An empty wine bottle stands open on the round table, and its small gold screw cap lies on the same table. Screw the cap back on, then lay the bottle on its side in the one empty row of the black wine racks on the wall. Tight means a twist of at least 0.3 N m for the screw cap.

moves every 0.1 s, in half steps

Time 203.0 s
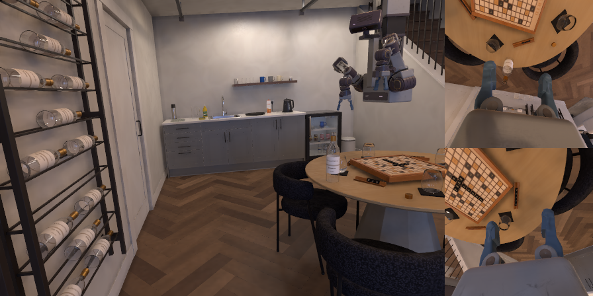C512 R707544713500600498409501540072e720464767 L723512638500600500508500400072e761442686

hold
B503502501
B510508505
B520516510
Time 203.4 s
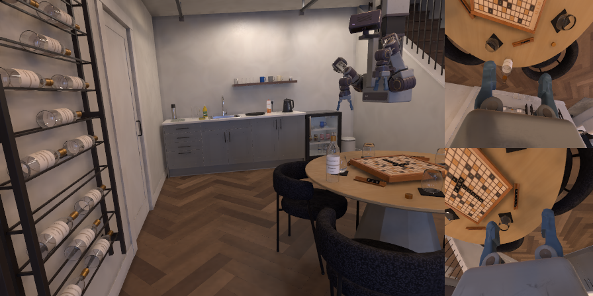C512 R706544712500600498408501540072e718464765 L722512636500600500509500400072e760442684

B530524514
B538531518
B544536522
B549540524
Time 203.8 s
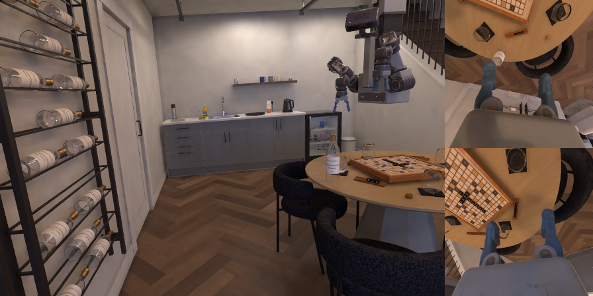C512 R691544691501600498406501534072e702464748 L712512617500600500515500401072e749442670

B551542525
B551542525
B549540524
B545536522
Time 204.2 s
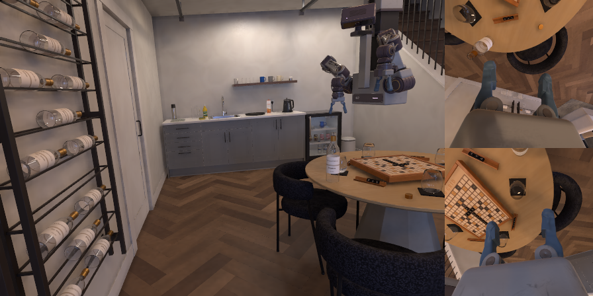C512 R674544665501600498404501528072e682464723 L700512592500600500522500402072e733442648

B539531519
B531525515
B522517510
B511509506
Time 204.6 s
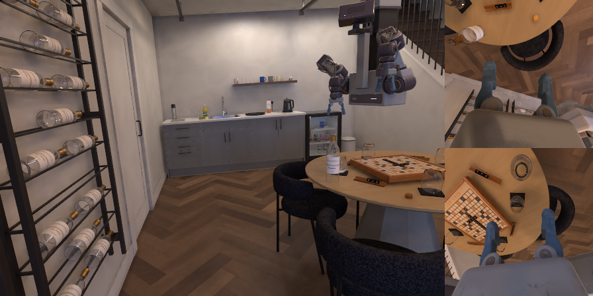C512 R665544650501600498403501524072e669464706 L694512578500600500526500403072e724442633

hold
hold
hold
hold
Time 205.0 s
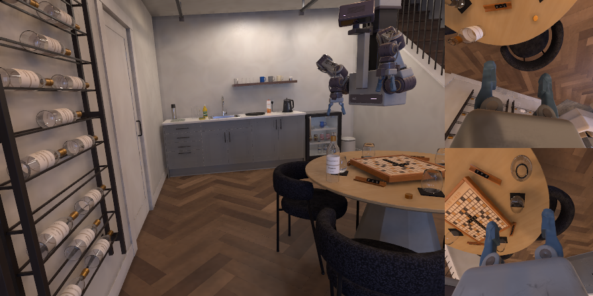C512 R666544650501600498403501523072e669464705 L695512579500600500526500403072e724442633

hold
R500502500497496501500 L499506497500496500500
R499504502495490502500 L497512492500490500500
R500508504489478504500 L496524485500482500500
R498512505486468507500 L492534479500472500500
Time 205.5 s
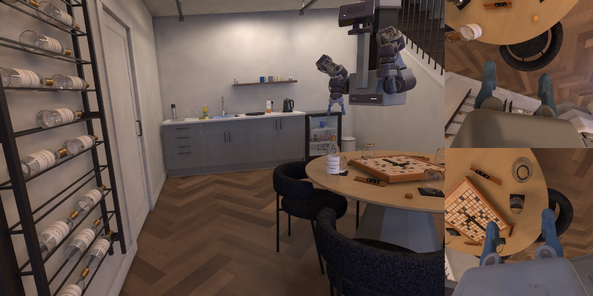C512 R666545650500600495402501519072e668464706 L694513577500600500530500405072e723442631

R498516505482458511500 L493544473500464500500
R495518502479452512500 L491552467500458500500
R492518499476450515500 L491556465500456500500
R488518492476448515500 L493558466500454500500
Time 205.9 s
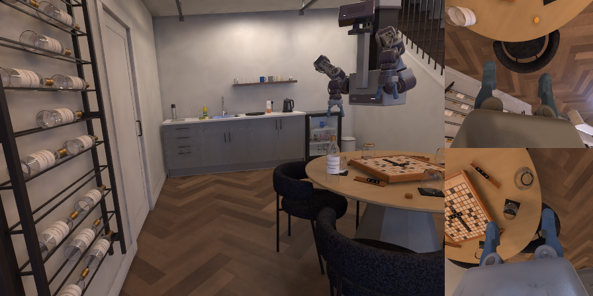C512 R665547651496599484400495494072e666464711 L693521573500600501550500413072e719443625

R483518488477448518500 L497558468497452501500
R479518484478448521500 L499558469497452501500
R475518482477450522500 L501558470497452501500
R474518480478450525500 L502558470500452500500
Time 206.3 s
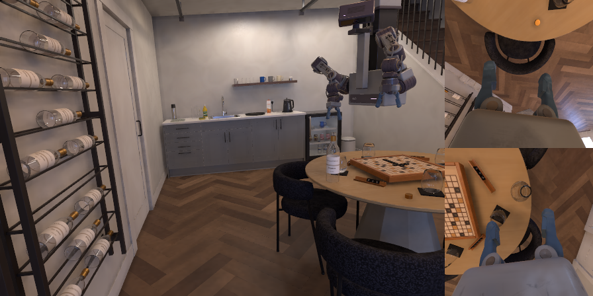C512 R662550648492595469408482466072e663466715 L693531567500600500571500430072e714445617

R474518480480450526500 L503558473500452500500
R472518479479452528500 L507560475500452500500
R471518482480452530500 L509560475497454501500
R472518483479454532500 L511558476497454501500
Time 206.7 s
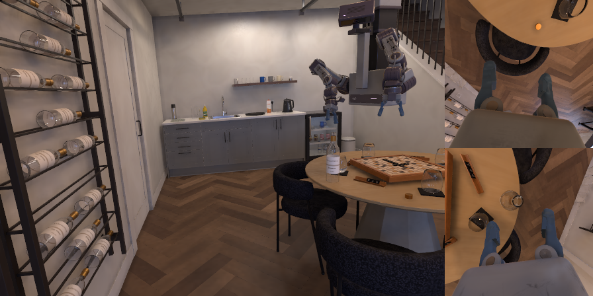C512 R658553645489590458422466448072e660469717 L693539563500600501586500449072e711448609

R472518485480454535500 L512558479500454500500
R473518488482454536500 L514558480500452500500
R473518492481456537500 L515558481500452500500
R474518495481458537500 L516558483497452501500
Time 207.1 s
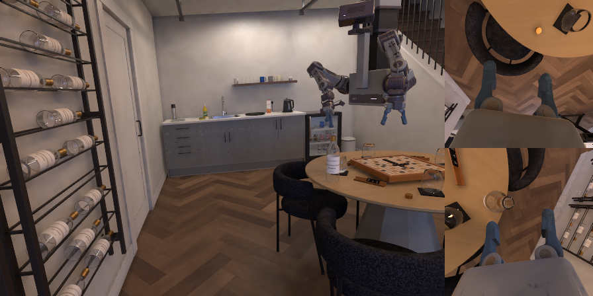C512 R653556643485581443450444434072e658473720 L695550559500600501597500476072e709452601

R476518496482460540500 L518558484497452501500
R477516498483460543500 L519558487500454500500
R478516501483462543500 L519558487500454500500
R480518504484462545500 L521558488500454500500
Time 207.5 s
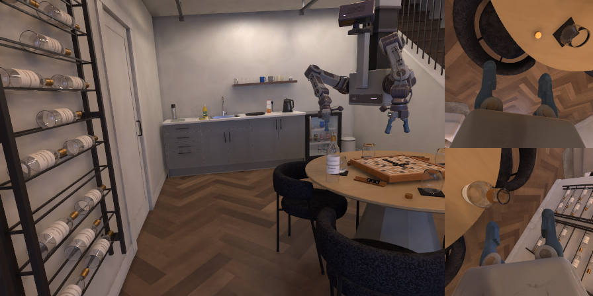C512 R649559642482571432480430432072e655478723 L699560557500600500600500503072e707457594

R481518507484464545500 L522558490500452500500
R484518510485466548500 L523556493500452500500
R487518514485468548500 L524558495500452500500
R488516517484470550500 L526558496497454501500
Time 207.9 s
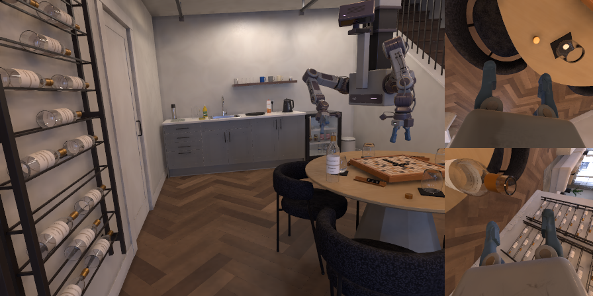C512 R646562643479560422513423437072e652484727 L702570556500600501595499530072e707462587

R492518518485472553500 L527558499497454501500e496538465
R495518520485472553500 L528558502500454500500
R498518523487474553500 L529556504500454500500
R502516525486476555500 L529556504500454500500
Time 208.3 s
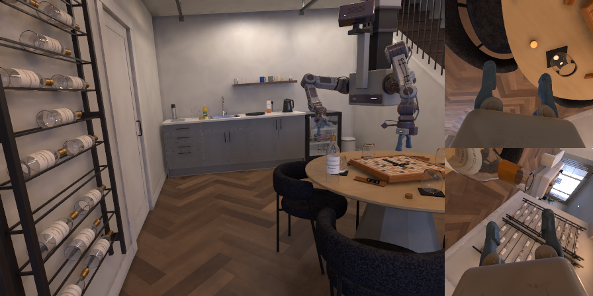C512 R645565646477548415541426447072e650492731 L706578555500600500586500551072e707469580

R506516527486478555500 L530558507500452500500
R511516529485480557500 L531558510500452500500
R516518532485482557500 L531558514500454500500
R522518534487484558500 L530558516498454499500
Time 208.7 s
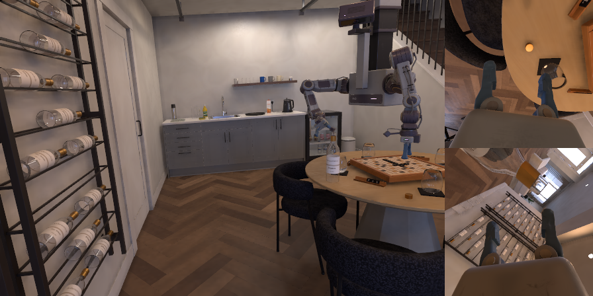C512 R647568651475532409571442460072e649503734 L711589557500600501567499574072e708476574

R528518535487486558500 L531558518498454499500
R534516537487488558500 L532558521500454500500
R544516539486490560500e517586530 L531558523499454502500
R552518541486492560500e526592545 L531562525499456502500
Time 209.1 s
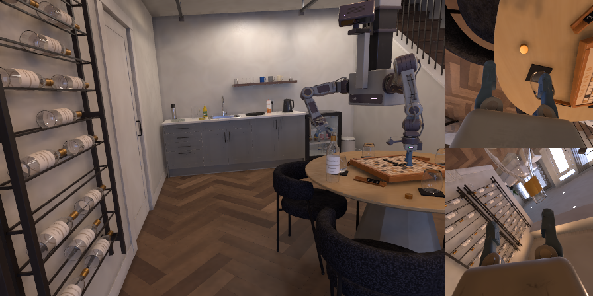C512 R652570657474518405589466469072e650515738 L716599560500600500545500589072e711484569

R556518536488494556500e536594551 L528574521500462500500
R555518525488496552500e540590547 L523586517500470500500
R542516499489496543500e536576527 L513600510500480500500
R525516474492496532500e530564507 L508604506
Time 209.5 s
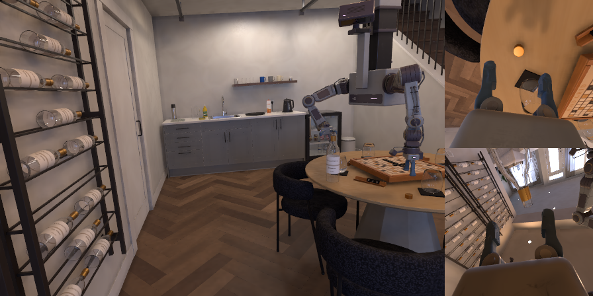C512 R659573662473506404596489473072e656529745 L720610563500600500529500596072e712497565

R507514455495498520500e519546491 L504594502
R494512449e512530479 L502576501
R493506457e505518478 L500550500
R493502471 L500528500
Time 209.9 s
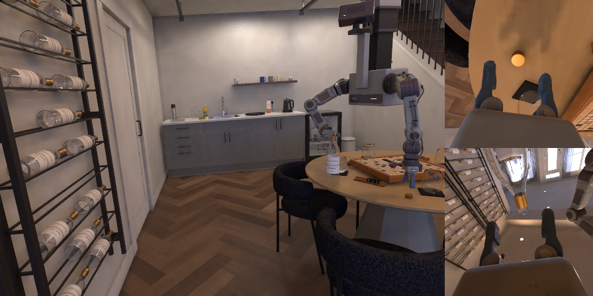C512 R661575655474500404596500474072e659535743 L721625564500600500526500597072e712511565

hold
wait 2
L500500500
hold
hold
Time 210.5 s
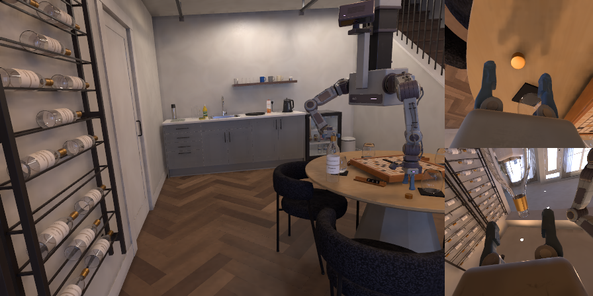C512 R660575653474500403597500474072e659536742 L721628564500600500526500597072e712512565

R500502491500500500486 L500506500
R496502479 L503516499500500500486
R493504457 L503528497
R490504440 L505538498
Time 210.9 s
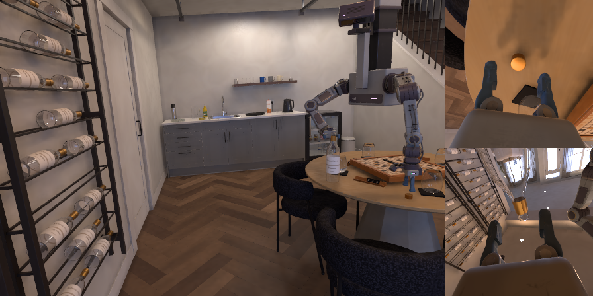C512 R660576649474500403597500474059e659536739 L721631563500600500526500597066e713514565

R487504431 L503544497
R487502433 L503546499
R487500441 L503542499
R489500451 L502534501498500499500
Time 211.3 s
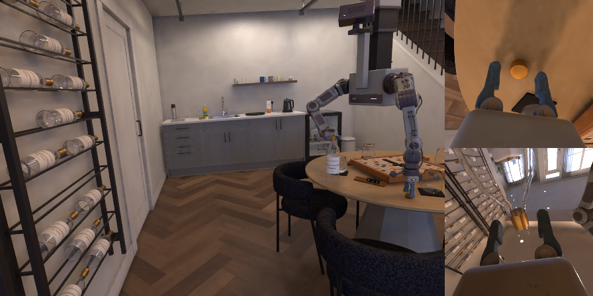C512 R658576639474499403597500474058e659538731 L721637563500600500526500597058e713522567

R491500465 L502524501
R494500475 L500516500
hold
hold
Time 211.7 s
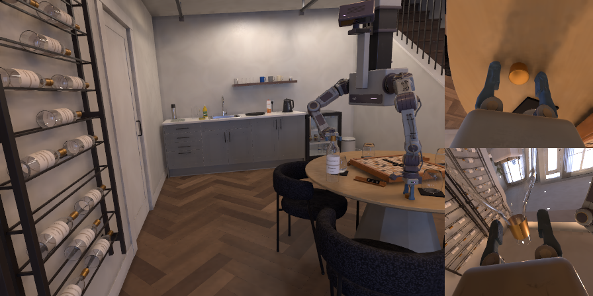C512 R657576634474500403597500474058e659538728 L722641563501600500526500597058e713525568

hold
R500500500500500500460 L500500500499500502460
R500500500500500500460 L500500500500500500460
R500500500500500500460 L500500500500500500460
R500500500500500500460 L500500500500500500460
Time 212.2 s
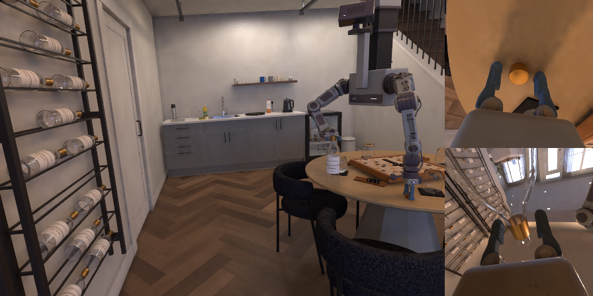C512 R657576634474500403597500474052e659538727 L722641563500600500526500597053e713525568

R500500500500500500460 L500500500500500500460
R500500500500500500461 L500500500500500500460
hold
hold
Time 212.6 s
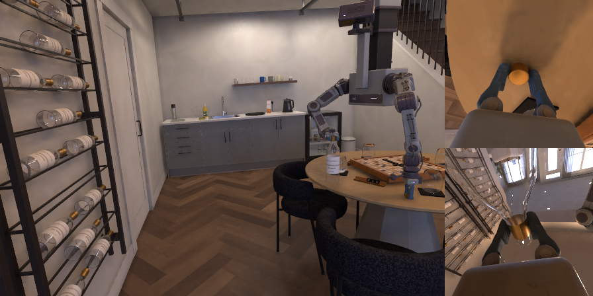C512 R656576634474500403597500474024e659538727 L722641563500600500526500597031e713525568

hold
hold
hold
hold
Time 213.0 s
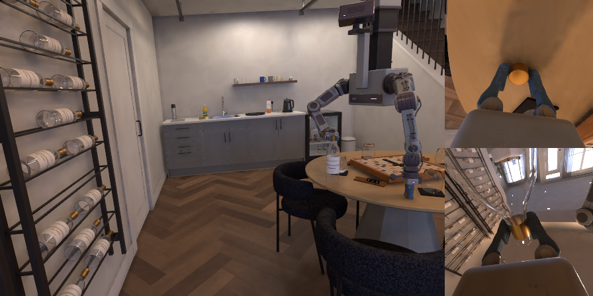C512 R656576634474500403597500474023e659538727 L721641563500600500526500597031e713525568

L501488498
L501472498
L501446498
L500422500
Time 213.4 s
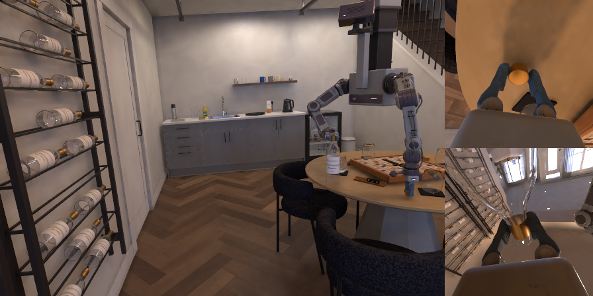C512 R656576634474500403597500474023e659538727 L722637563500600499526500597031e713522567

L498398504e495396482
L494382508
L483380514503500499500
L469386521503502499500
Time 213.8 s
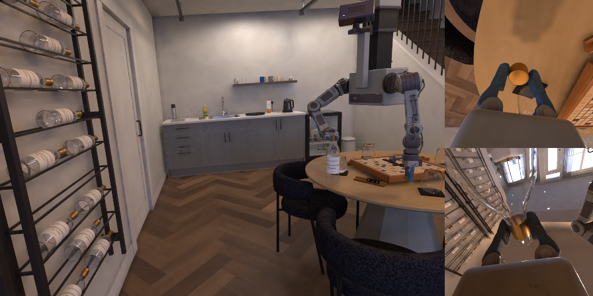C512 R657576634474500403597500474023e659538727 L720617564500600500526500596031e713503564

L447398524505504498500
L429408527
L411418528505504498500
L402422528505504498500
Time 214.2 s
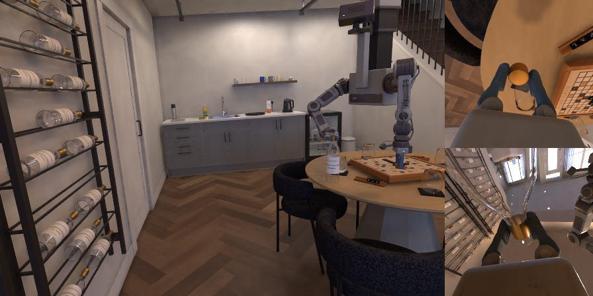C512 R656576634474499403597500474023e659538727 L710603568500600502528498596031e709487569

L397426535505504498500
L395428543505504498500
L399430553503504497500
L401432563506504496500
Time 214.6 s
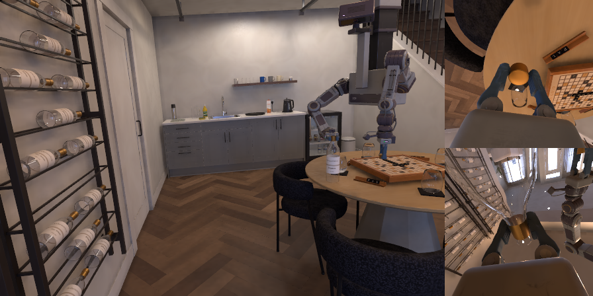C512 R656576634474499403597500474023e659538727 L692590575501600504530495595031e704476577

L408434573505504498500
L413436581505504498500e477456566
L422438590505506498500
L430438596505506498500
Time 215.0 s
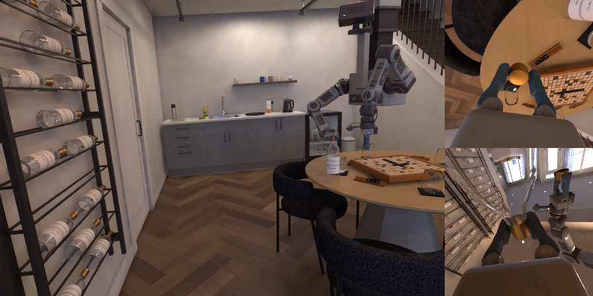C512 R656576634474499404596500474023e659538727 L677579589503600507533493594031e700468588

L439440602505506498500
L447442603505504498500
L454444607508504497500
L462446608508504497500
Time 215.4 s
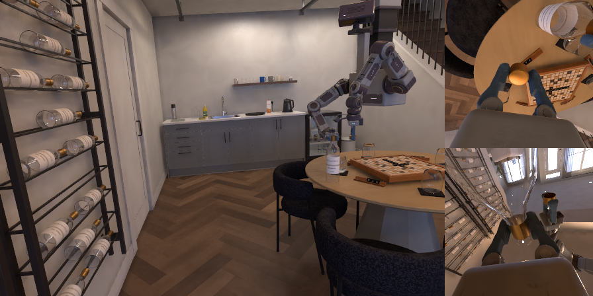C512 R656576634474499404596500474023e659538727 L669570606504599510535489593031e699462597

L470450611508506497500
L476454612507506499500
L475464609507506499500
L473476600
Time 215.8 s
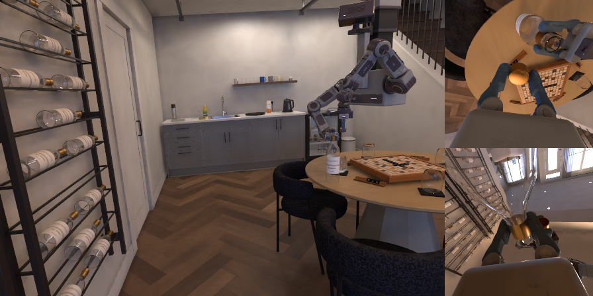C512 R656576634474499404597500474023e659538727 L664563624505599513538486591031e699459605

L468492586
L466504570503502499500
L470510552
L475514535
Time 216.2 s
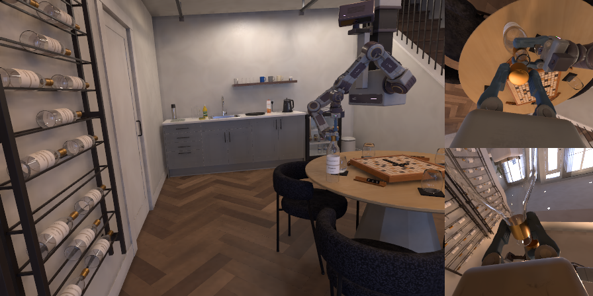C512 R656576634474499404596500474023e659538727 L659563635506599514539485591031e695461611

L485512519
L491510509
L497506503
hold
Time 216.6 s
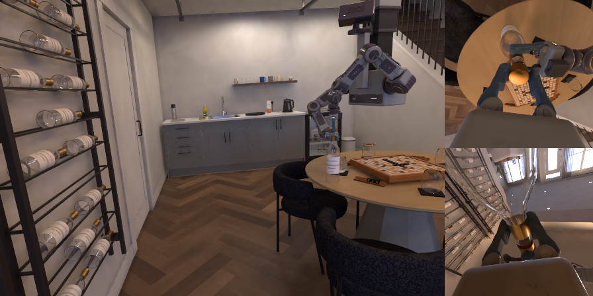C512 R656576634474499403597500474023e659538727 L657564637506599514539484591031e693463612

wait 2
L500502500
L500506500
L500510500503500499500
L501512498
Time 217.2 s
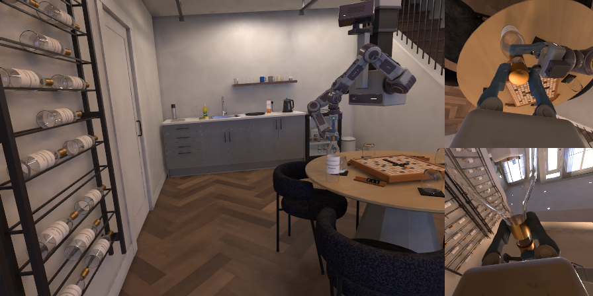C512 R656576634474499403597500474023e659538727 L657565637506599514539484591031e692464612

L500510500
L501506503
L502504505
hold
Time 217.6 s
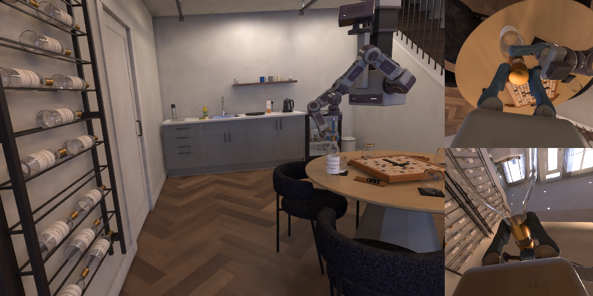C512 R656576634474500403597500474023e659538727 L657567637506599516539483591031e691465612

L503504503497500501500
L501506503495500502500
L501508503492500503500
hold
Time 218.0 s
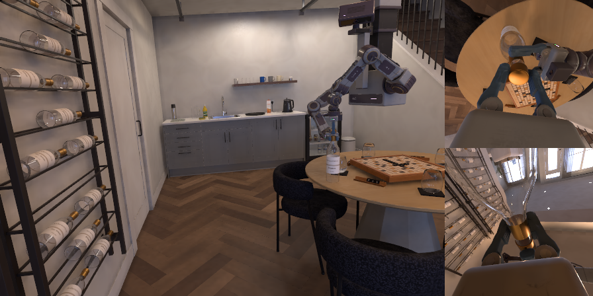C512 R657576634474499403597500474023e659538727 L658567637505599513539486591031e691465613

L502504501495500502500
L500502500
L500502500
hold
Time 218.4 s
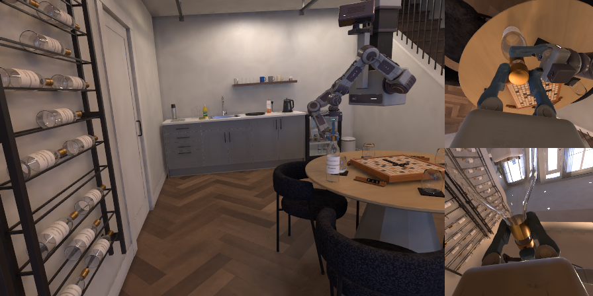C512 R656576634474500403597500474023e659538727 L658568637505599511539488591031e691465615

hold
L500504500497500501500
L500506500495500502500
L500510500489500506500
L501512498486500507500
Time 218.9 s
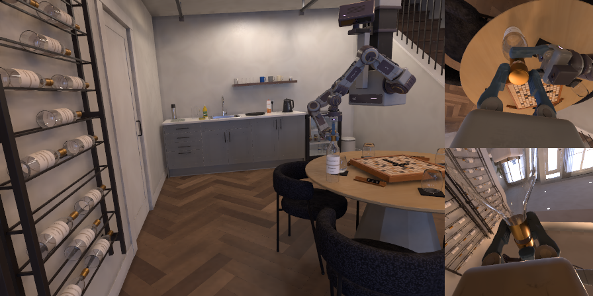C512 R656576634474500403597500474023e659538727 L658569637504600508539491592031e691465616

L500512500486500507500
L501510498487504505500
L501508498491526505500e497504512
L501506498495556502500
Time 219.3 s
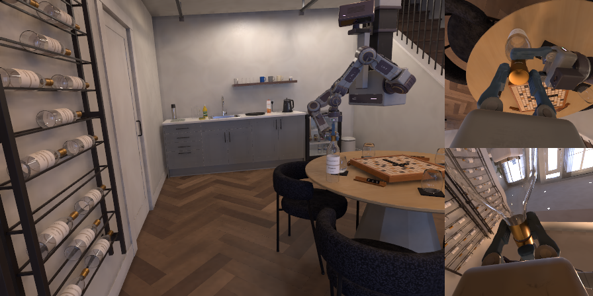C512 R656576634474500403597500474023e659538727 L658570637500600501540498591031e690465620

L501506498497590501500
L501506498499618502500
L501506498499634502500
L501506498499640502500e502500521
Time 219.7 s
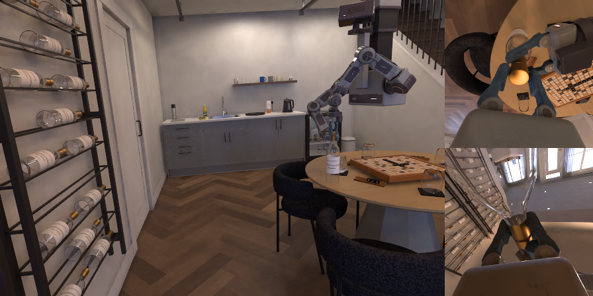C512 R656576634474500404596500474023e659538727 L658570637500600501585500553031e691464623

L500506500497642501500e499502508
L501504498497644501500e497504503
L498504499498644499500e496504500
L499504497500644500500e498504499
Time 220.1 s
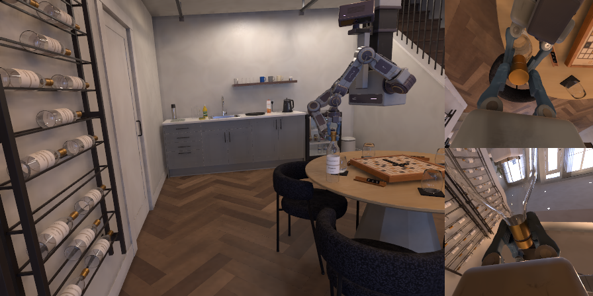C512 R656576634474500404596500474023e659538727 L658570637500600500597500476031e691464624

L499504497500644500500e499502502
L501504498500644500500e498502499
L500504500499644502500e497502501
L500504500499644502500e498502499
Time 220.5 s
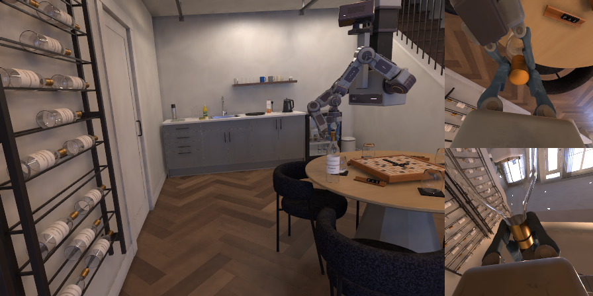C512 R656576634474500404596500474023e659538727 L658570637500600500550500413031e691464624

L498504499500644500500e498502499
L498502499500644500500e499502502
L498502499500644500500e498502499
L500502500499644502500e499502502
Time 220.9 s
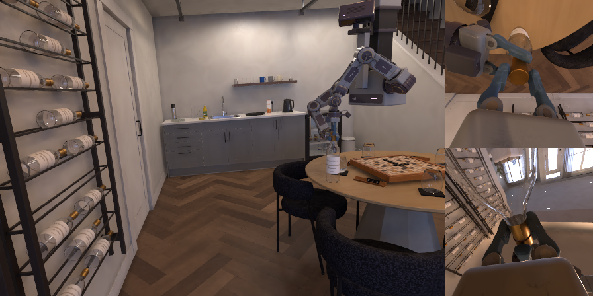C512 R656576634474500404596500474023e659538727 L658570637500600500471500404031e691464625

L500502500499644502500e498502499
L500502500499644502500e499502497
L498502499500644500500e499502502
L498502499500642500500e498502499
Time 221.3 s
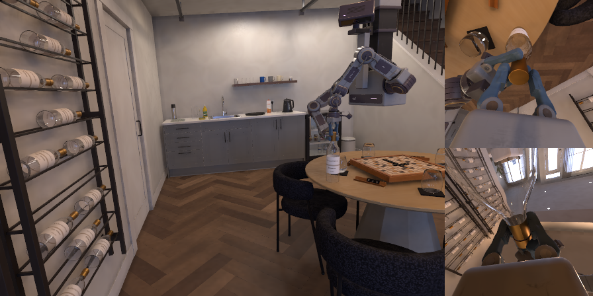C512 R656576634474500404596500474023e659538727 L658571637500600500411500455031e691464624

L498500499499642502500e499500502
L500500500499640502500e498500499
L500500500499628502500
L500500500499612502500e501500498
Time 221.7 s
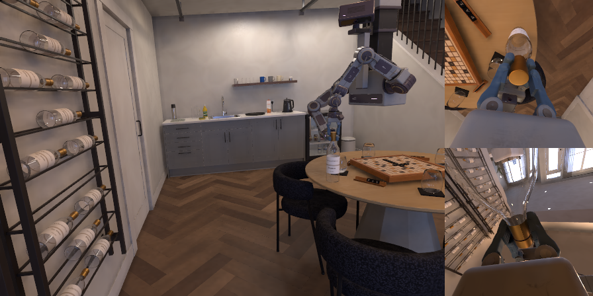C512 R656576634473500404596500473023e659538727 L658571637500600500402500522031e691464625

L500500500500576500500
L500500500500542500500
L500500500500518500500
hold
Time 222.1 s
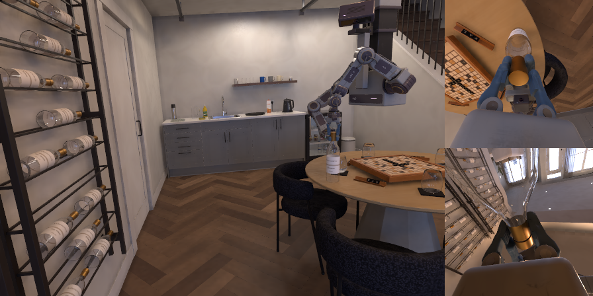C512 R656576634473500404596500473023e659539727 L658571637500600500419500559031e691465624

hold
hold
L500500500500502500525
hold
hold
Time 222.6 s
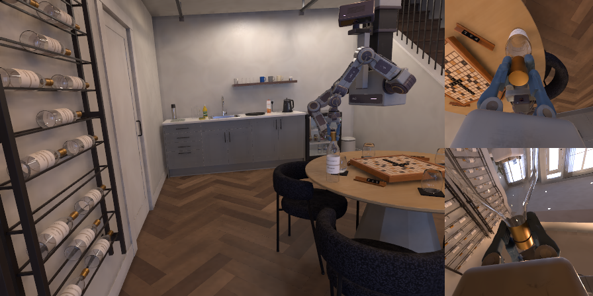C512 R656576634473500404596500473023e659539727 L658571637500600500419500559031e691465624

hold
L500500500
hold
hold
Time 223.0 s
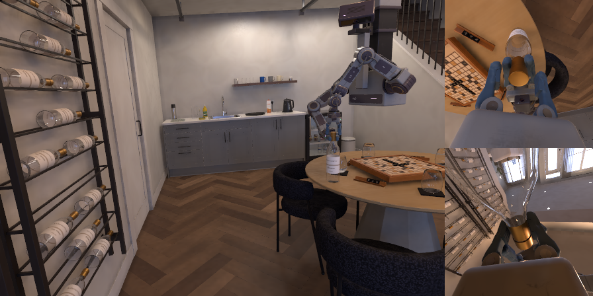C512 R657576634474499403597500474023e659538727 L658571637500600500420500560056e691464624

hold
L500498500
L500492500
L501476498
L500456496499500502500
L497444481498500505500
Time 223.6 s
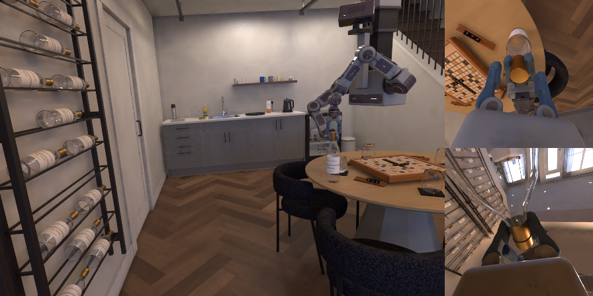C512 R657576634474499403597500474023e659538727 L658567637500600500420500560056e693462624

L495446458493500510500e537460482
L489460427490500517500
L480478399487500523500
R500496500 L472494382483500528500
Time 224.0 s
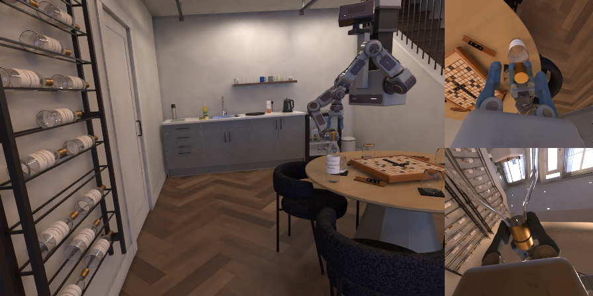C512 R657576634474500403597500474023e659538727 L656560627491600496420496560056e698456621

R500486500 L467502373482500529500
R498468499 L471502370482500529500
R494444499 L477502367482500531500
R489422495 L488502365482500531500
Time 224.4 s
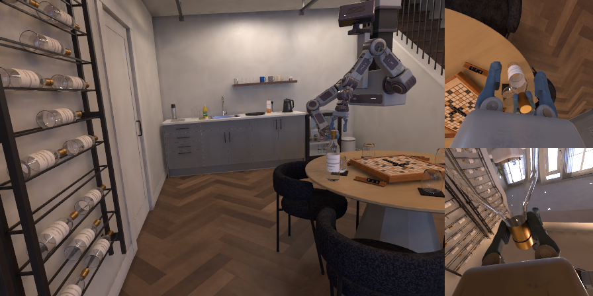C512 R656572634474501404596500474023e657535728 L651560606475596487422488561056e699456614

R481402494 L500504364482500531500
R474390490e469422519 L510504366482500531500
R467386490e472416523 L517502370481500533500
R469396490e479424521 L522502389482500529500
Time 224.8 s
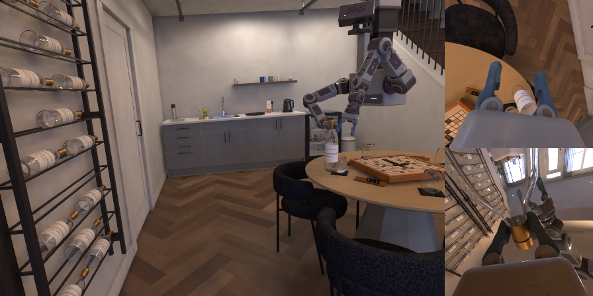C512 R653556633474501404596500474023e652523731 L652561585459589478425481563056e700457604

R475418493 L521502415487500523500
R483444494 L515502443491498516500
hold
L503500488
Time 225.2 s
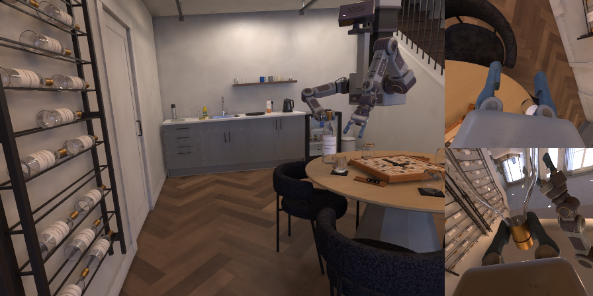C512 R650546632474500403597500474023e650515733 L654561574450583473427477564056e703459597

Le506502492
hold
hold
hold
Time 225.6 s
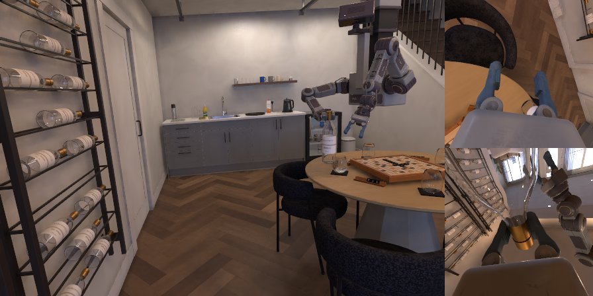C512 R649545632474500404596500474023e650515733 L655561573450582472426477564056e703459596

hold
B502499500
B506499501
B511499502
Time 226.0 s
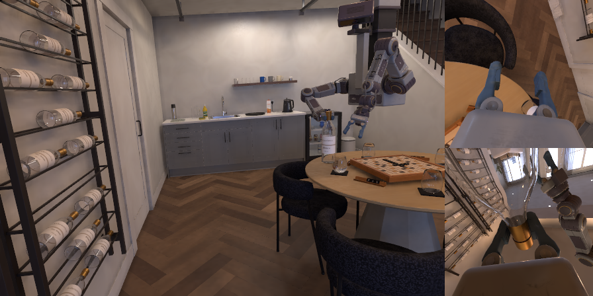C512 R649545632474500404596500474023e649515733 L654561573450582472426477563056e702459596

B517499504
B522498505
B526497505
B530497506
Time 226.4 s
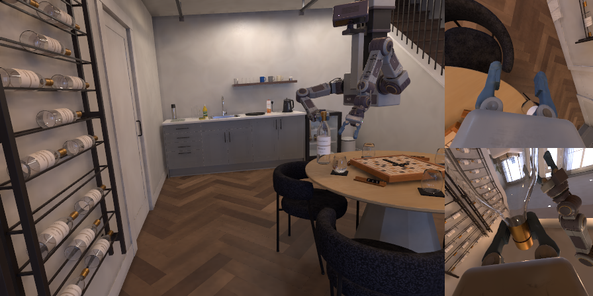C512 R641545629475500403597500475023e640515730 L647561570450582471426477563056e695459594

B535497507
B540496508
B544496508
B547496509
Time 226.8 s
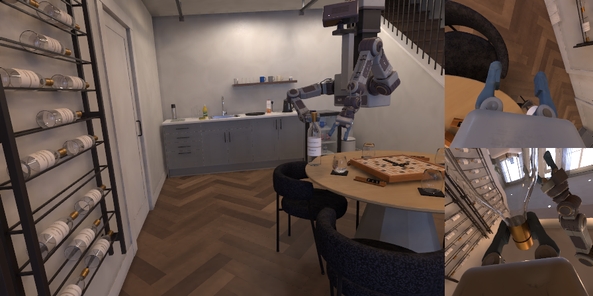C512 R623545623477500403597500477023e623515725 L631561565451582470424476561056e681459590

B551496510
B555495511
B558494511
B561494512
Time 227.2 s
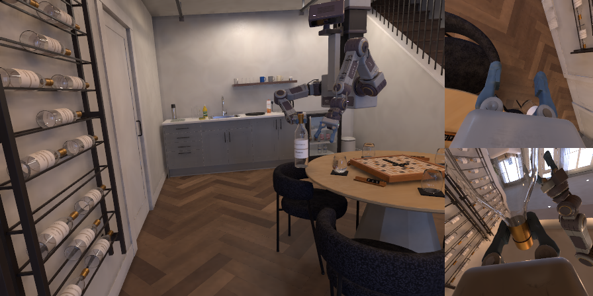C512 R602545616481500402598500481023e599515718 L611561557452582469422476558056e661459584

B564495513
B567495513
B569494514
B571493514
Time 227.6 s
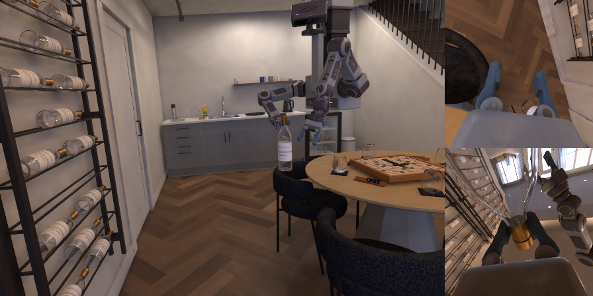C512 R576545605485500401599500485023e570515707 L588561547453582467420476555056e637459576

B573493515
B575494515
B576494515
B577494515
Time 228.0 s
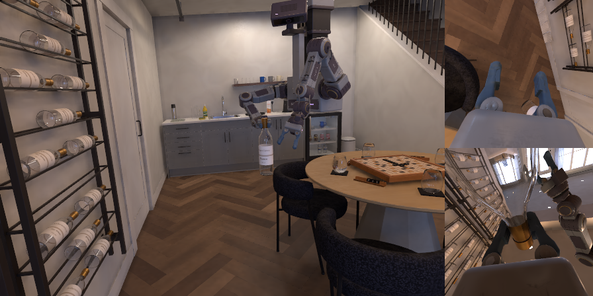C512 R549545592489500401599500489023e538515694 L563561535455582465418476552056e611459566

B577493515
B577493515
B577493515
B577494515
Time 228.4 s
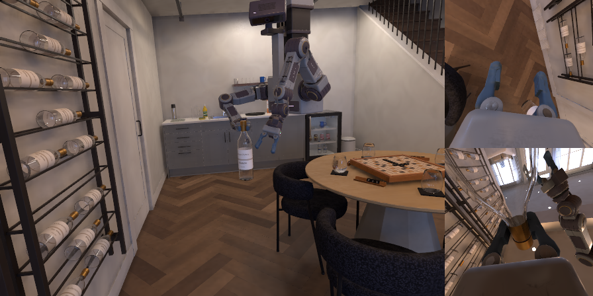C512 R524545580493500400600500493023e505515679 L541561523456582463416476548056e584459555

B577494515
B576494515
B574493515
B572493514
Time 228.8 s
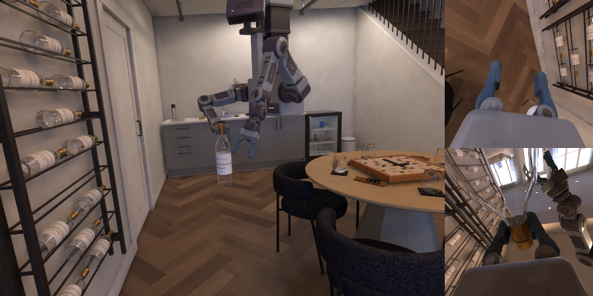C512 R494545562498500400600500498023e474515663 L513561507458582461413476544056e558459542

B570494514
B569494514
B566494513
B563494512
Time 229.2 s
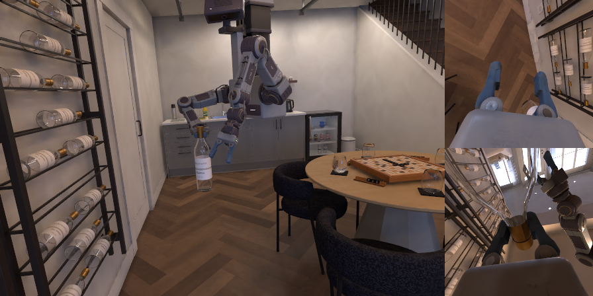C512 R470545548502500400600500502023e446515647 L492561493459582459412476541056e535459530

B560495512
B557495512
B554495511
B550496509
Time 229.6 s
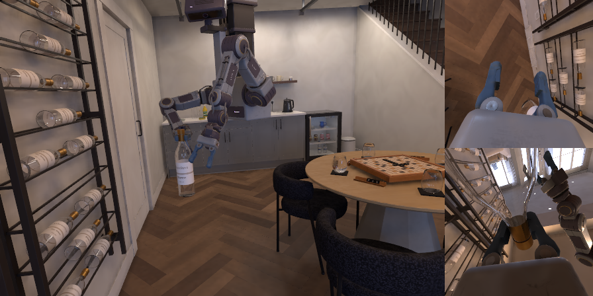C512 R451545535505500400600500505023e423515633 L475561481461582458410476538056e516459519

B546496509
B542496508
B538496508
L500500500 B534497507
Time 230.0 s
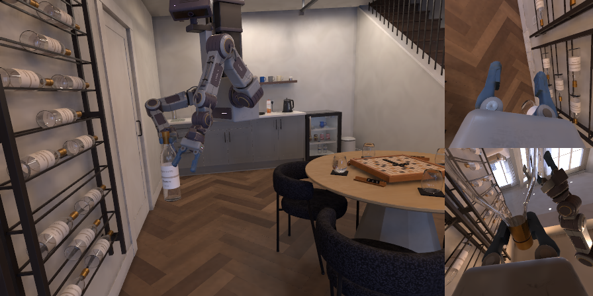C512 R437545525507500400600500507023e406515622 L462561472462582457410476535056e502459510

B529497506
B524498504
B520498503
B515499503
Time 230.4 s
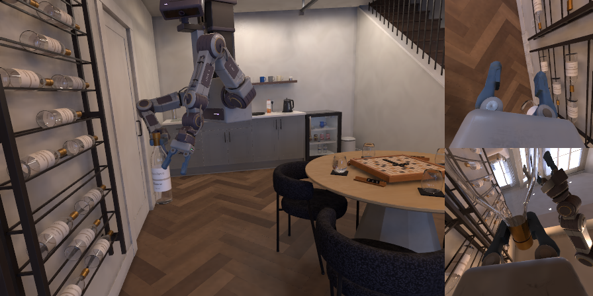C512 R430545519509500400600500509023e397515615 L455561466462582457409477534056e494459505

B510499503
B505499501
hold
hold
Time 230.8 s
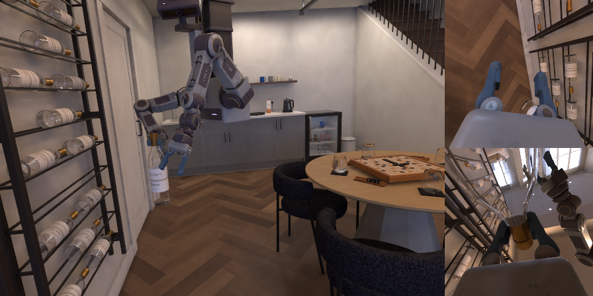C512 R428545519509500400600500509023e394515614 L454561465463582456409477534056e491459504

hold
hold
hold
R496500505501502498500
R491502509500506496500
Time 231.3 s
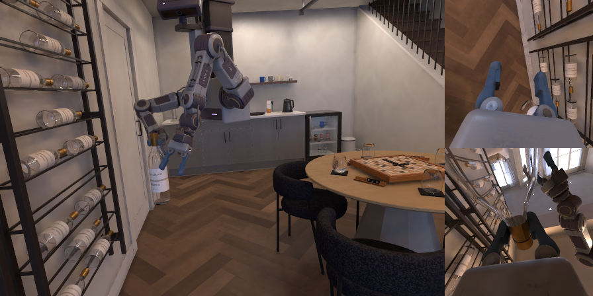C512 R428545519509500400600500509023e394515614 L454561465463582456409477534056e492459504

R480506520500510489500
R472512527500516485500
R460516539501522478500
R450520548499528473500
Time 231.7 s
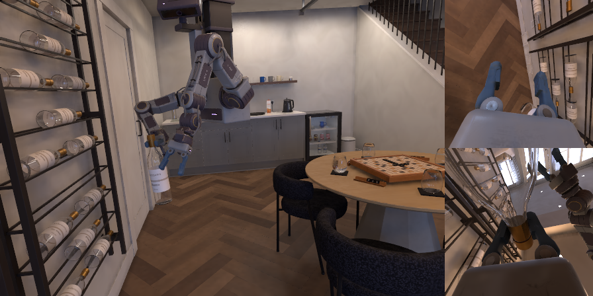C512 R423547524499500400600490499023e393517618 L454561465463582457409477534056e492459504

R445522554499532469500
R441524557498534466500
R441524559496534465500
R440526561495534467500
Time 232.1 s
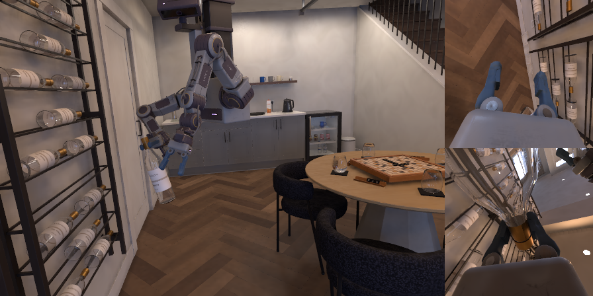C512 R415551532483501401595474484023e393523625 L454561465463582457409477534056e492459504

R440526561493534466500
R439526562491534467500
R439524562489536466500e515540549
R439524562489536466500e522546558
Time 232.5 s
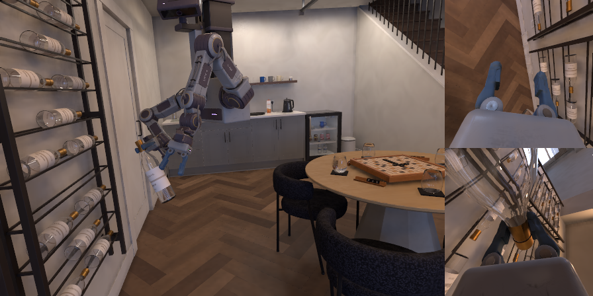C512 R404555543463501407583455466023e395528633 L454561465463582457409476534056e492459504

R439524562486536467500e528550565
R441526563486534467500e530546564
R441524563484534468500e534546561
R441524563483534470500e535542558
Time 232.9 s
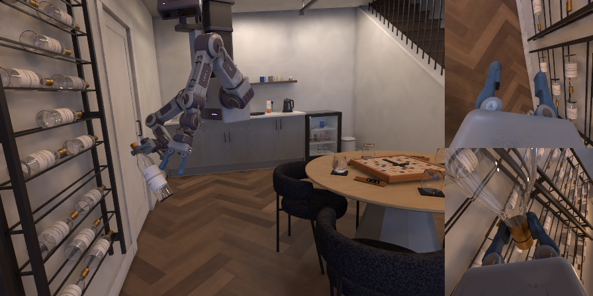C512 R394560553446502416565439456023e399536643 L454561465463582457409476534056e492459504

R441524563480536471500e538540552
R441524563480536471500e539536546
R443524564479536473500e539532544
R443524564477534472500e539530540
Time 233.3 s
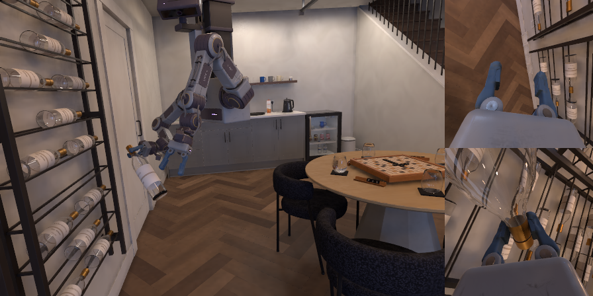C512 R385564564430503428546425452023e406542651 L454561465463582456409477534056e492459504

R442526566477534474500e539528535
R442526566474534475500e538526533
R443524564473534477500e540528527
R443524564471536476500e540528523
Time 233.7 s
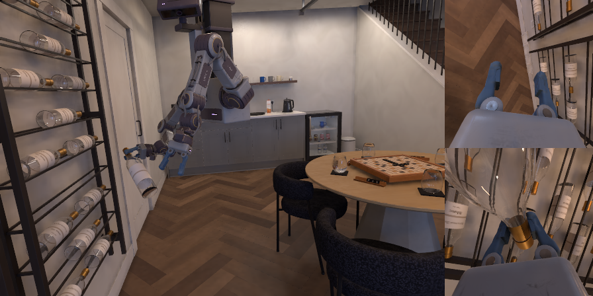C512 R375568574418503443527414456023e412547656 L454561465463582456409477534056e492459504

R445524563470536478500e540528518
R444524565470536480500e534522511
R445524563469534482500e530520507
R445524563468534483500e527518503
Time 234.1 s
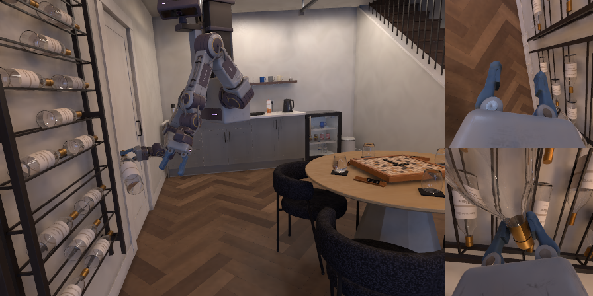C512 R366572585409504460510406467023e418551659 L454561465463582456409477534056e492459504

R446524561467534485500e522518499
R446522561469534486500e518516495
R449522560468534488500
R450522558470532489500
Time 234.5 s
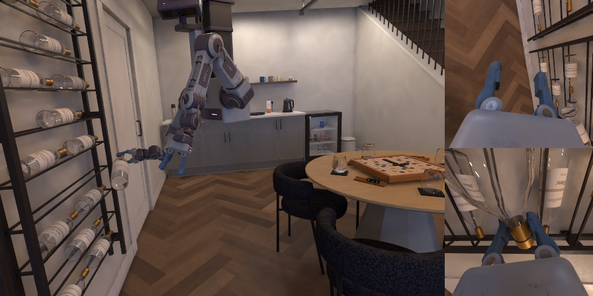C512 R358576594403505475500402480023e421554658 L454561465463582456409477534056e492459504

R455520552471530491500
R461516544475526493500
R471510531480518495500
R480506520486512496500
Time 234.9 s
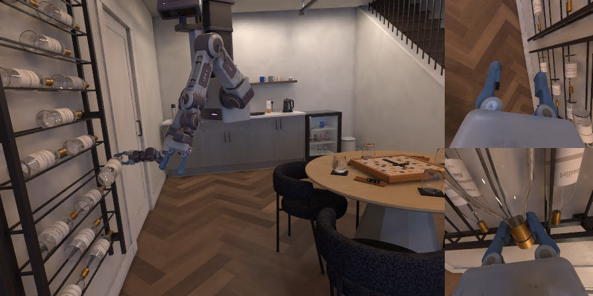C512 R351579602401506490494400494023e422555656 L454561465463582456409477534056e492459504

R489502510490506498500
R496500505
hold
hold
hold
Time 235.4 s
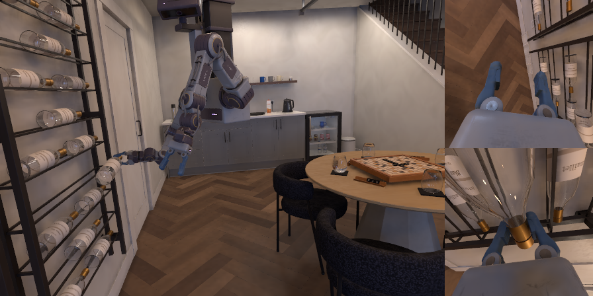C512 R350580603401507492494400495023e421555656 L454561465463582456409477534056e492459504

hold
R486498498
R469498497494502499500
R440496497494504499500
R417494495494506499500
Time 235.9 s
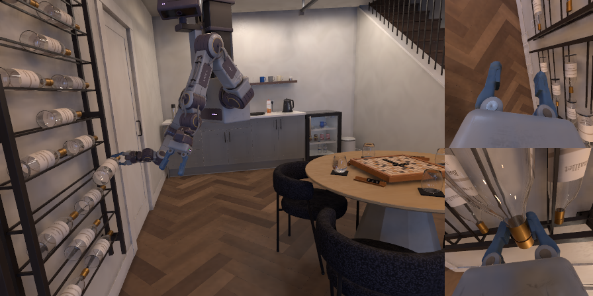C512 R346580603400506493494400496023e420555654 L454561465463582456409477534056e492459504

R400494494492506499500
R391496493
R390498492493502497500
R394500492
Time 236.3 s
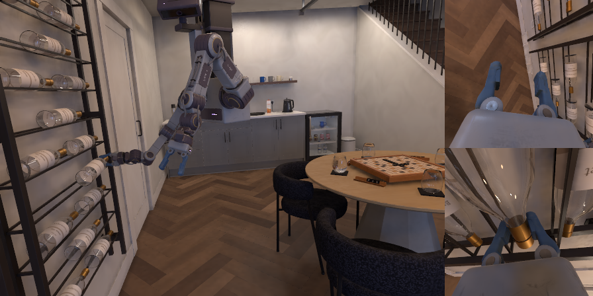C512 R329579602400506496494400497023e414553647 L454561465463582456409477534056e492459504

R405504492495500496500
R422512493496500494500
R449524497496500489500
R472534498496500485500e485490476
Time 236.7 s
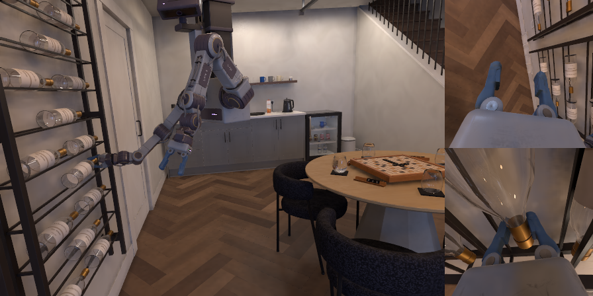C512 R316581601400508497493400497023e410551637 L454561465463582456409477534056e492459504

R488536497494500480500
R496532498494500473500
R498526499494500464500
R500522500496500456500e480472544
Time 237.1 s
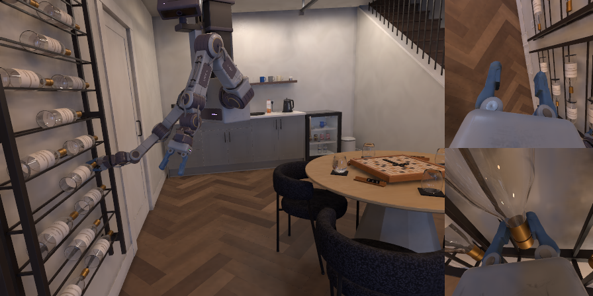C512 R314587600402522497479402498023e408549637 L454561465463582456409477534056e492459504

R502518501497500453500e476466544
R503514499497500453500e475464535
R503514499497500453500e477466522
R503512499496500454500e478468510
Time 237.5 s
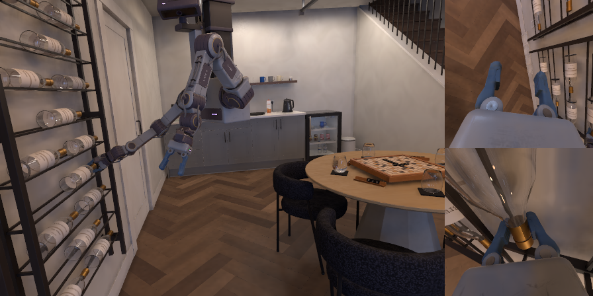C512 R314590600410543497457410498022e405544643 L454561465463582456409476534056e492459504

R502510501495500463500e479474502
R502506501495500472500e485480500
hold
hold
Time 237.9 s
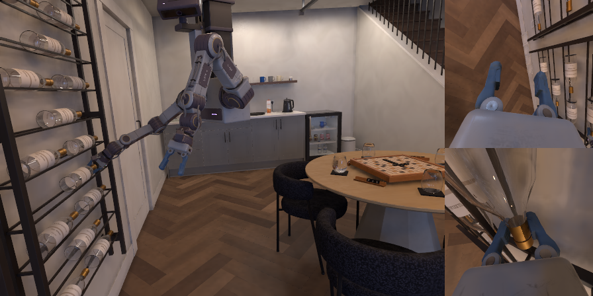C512 R314592600420560497440420498022e402540643 L454561465463582456409477534056e492459504

R500498500497502497500
R500498500496502498500
R500498500494502499500
hold
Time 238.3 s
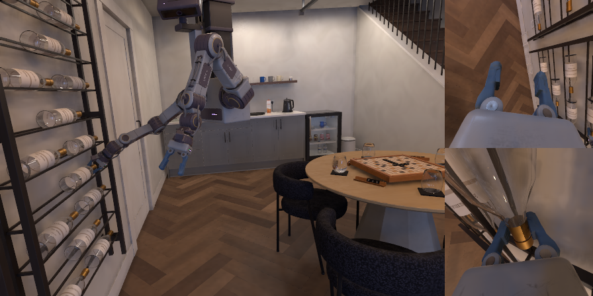C512 R315592600421562497438421498022e402540643 L454561465463582456409477534056e492459504

hold
R498498499
R498500499500500500519
hold
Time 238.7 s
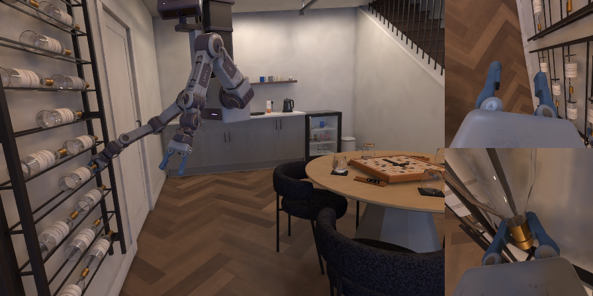C512 R314592600421562496438421499023e402540643 L454561465463582456409477534056e492459504

hold
R500500500498502499500
hold
R500502500
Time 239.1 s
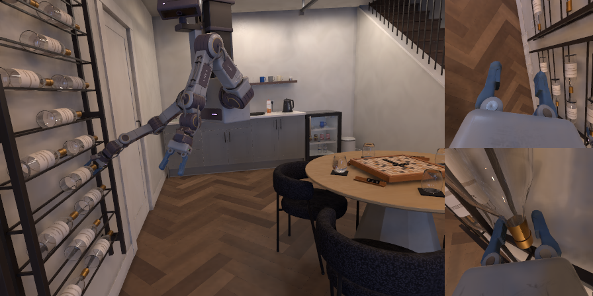C512 R314592600421562497438421500041e402540643 L454561465463582456409477534056e492459504

R502500501
R504498500
R513490499e497490516
R524482500e497484531
R543474502e497476549
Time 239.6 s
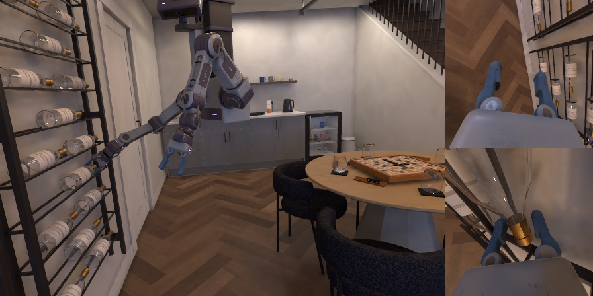C512 R316590600421562497438421500041e402539645 L454561465463582456409476534056e492459504

R562470504e501470562
R584474507e506470569
R603480509
R614486510
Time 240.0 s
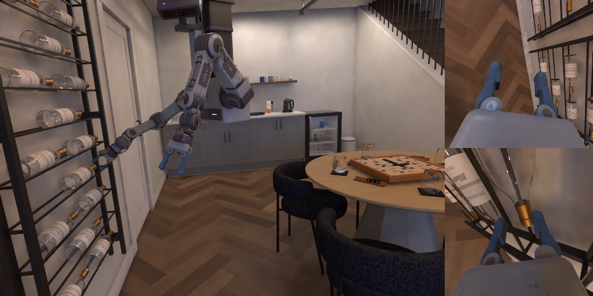C512 R326586601421562497438421500041e402534656 L454561465463582457409476534056e492459504

R620492510
R605494510
R582496508
R552498506
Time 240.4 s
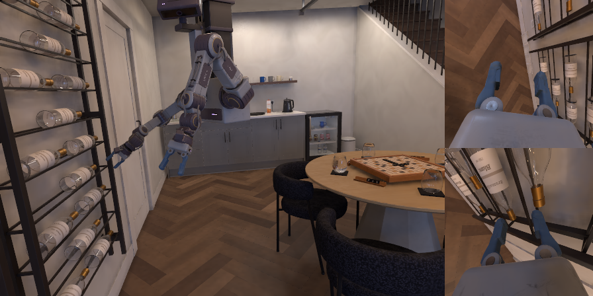C512 R346584603421562496438421500041e405532665 L454561465463582457409477534056e492459504

R528500502
hold
hold
hold
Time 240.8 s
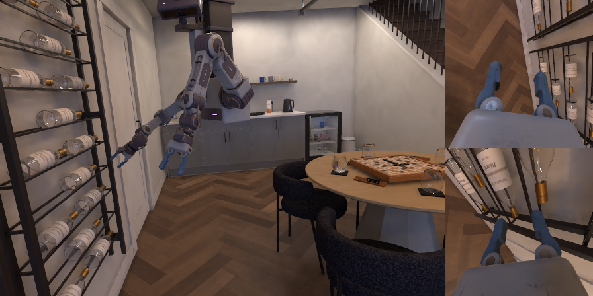C512 R349584603421562497438421500041e406531666 L454561465463582456409477534056e492459504

hold
hold
hold
hold
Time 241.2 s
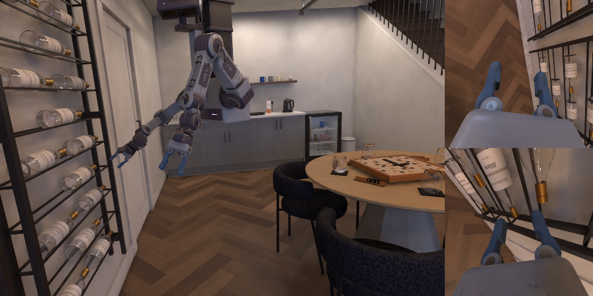C512 R349584603421562497438421500041e406531666 L454561465463582456409477534056e492459504

hold
hold
hold
hold
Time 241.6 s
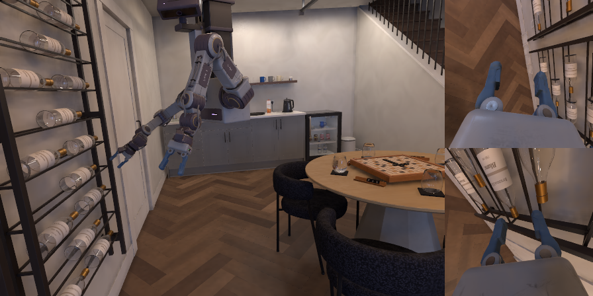C512 R349584603421562497438421500041e406531666 L454561465463582456409477534056e492459504

done
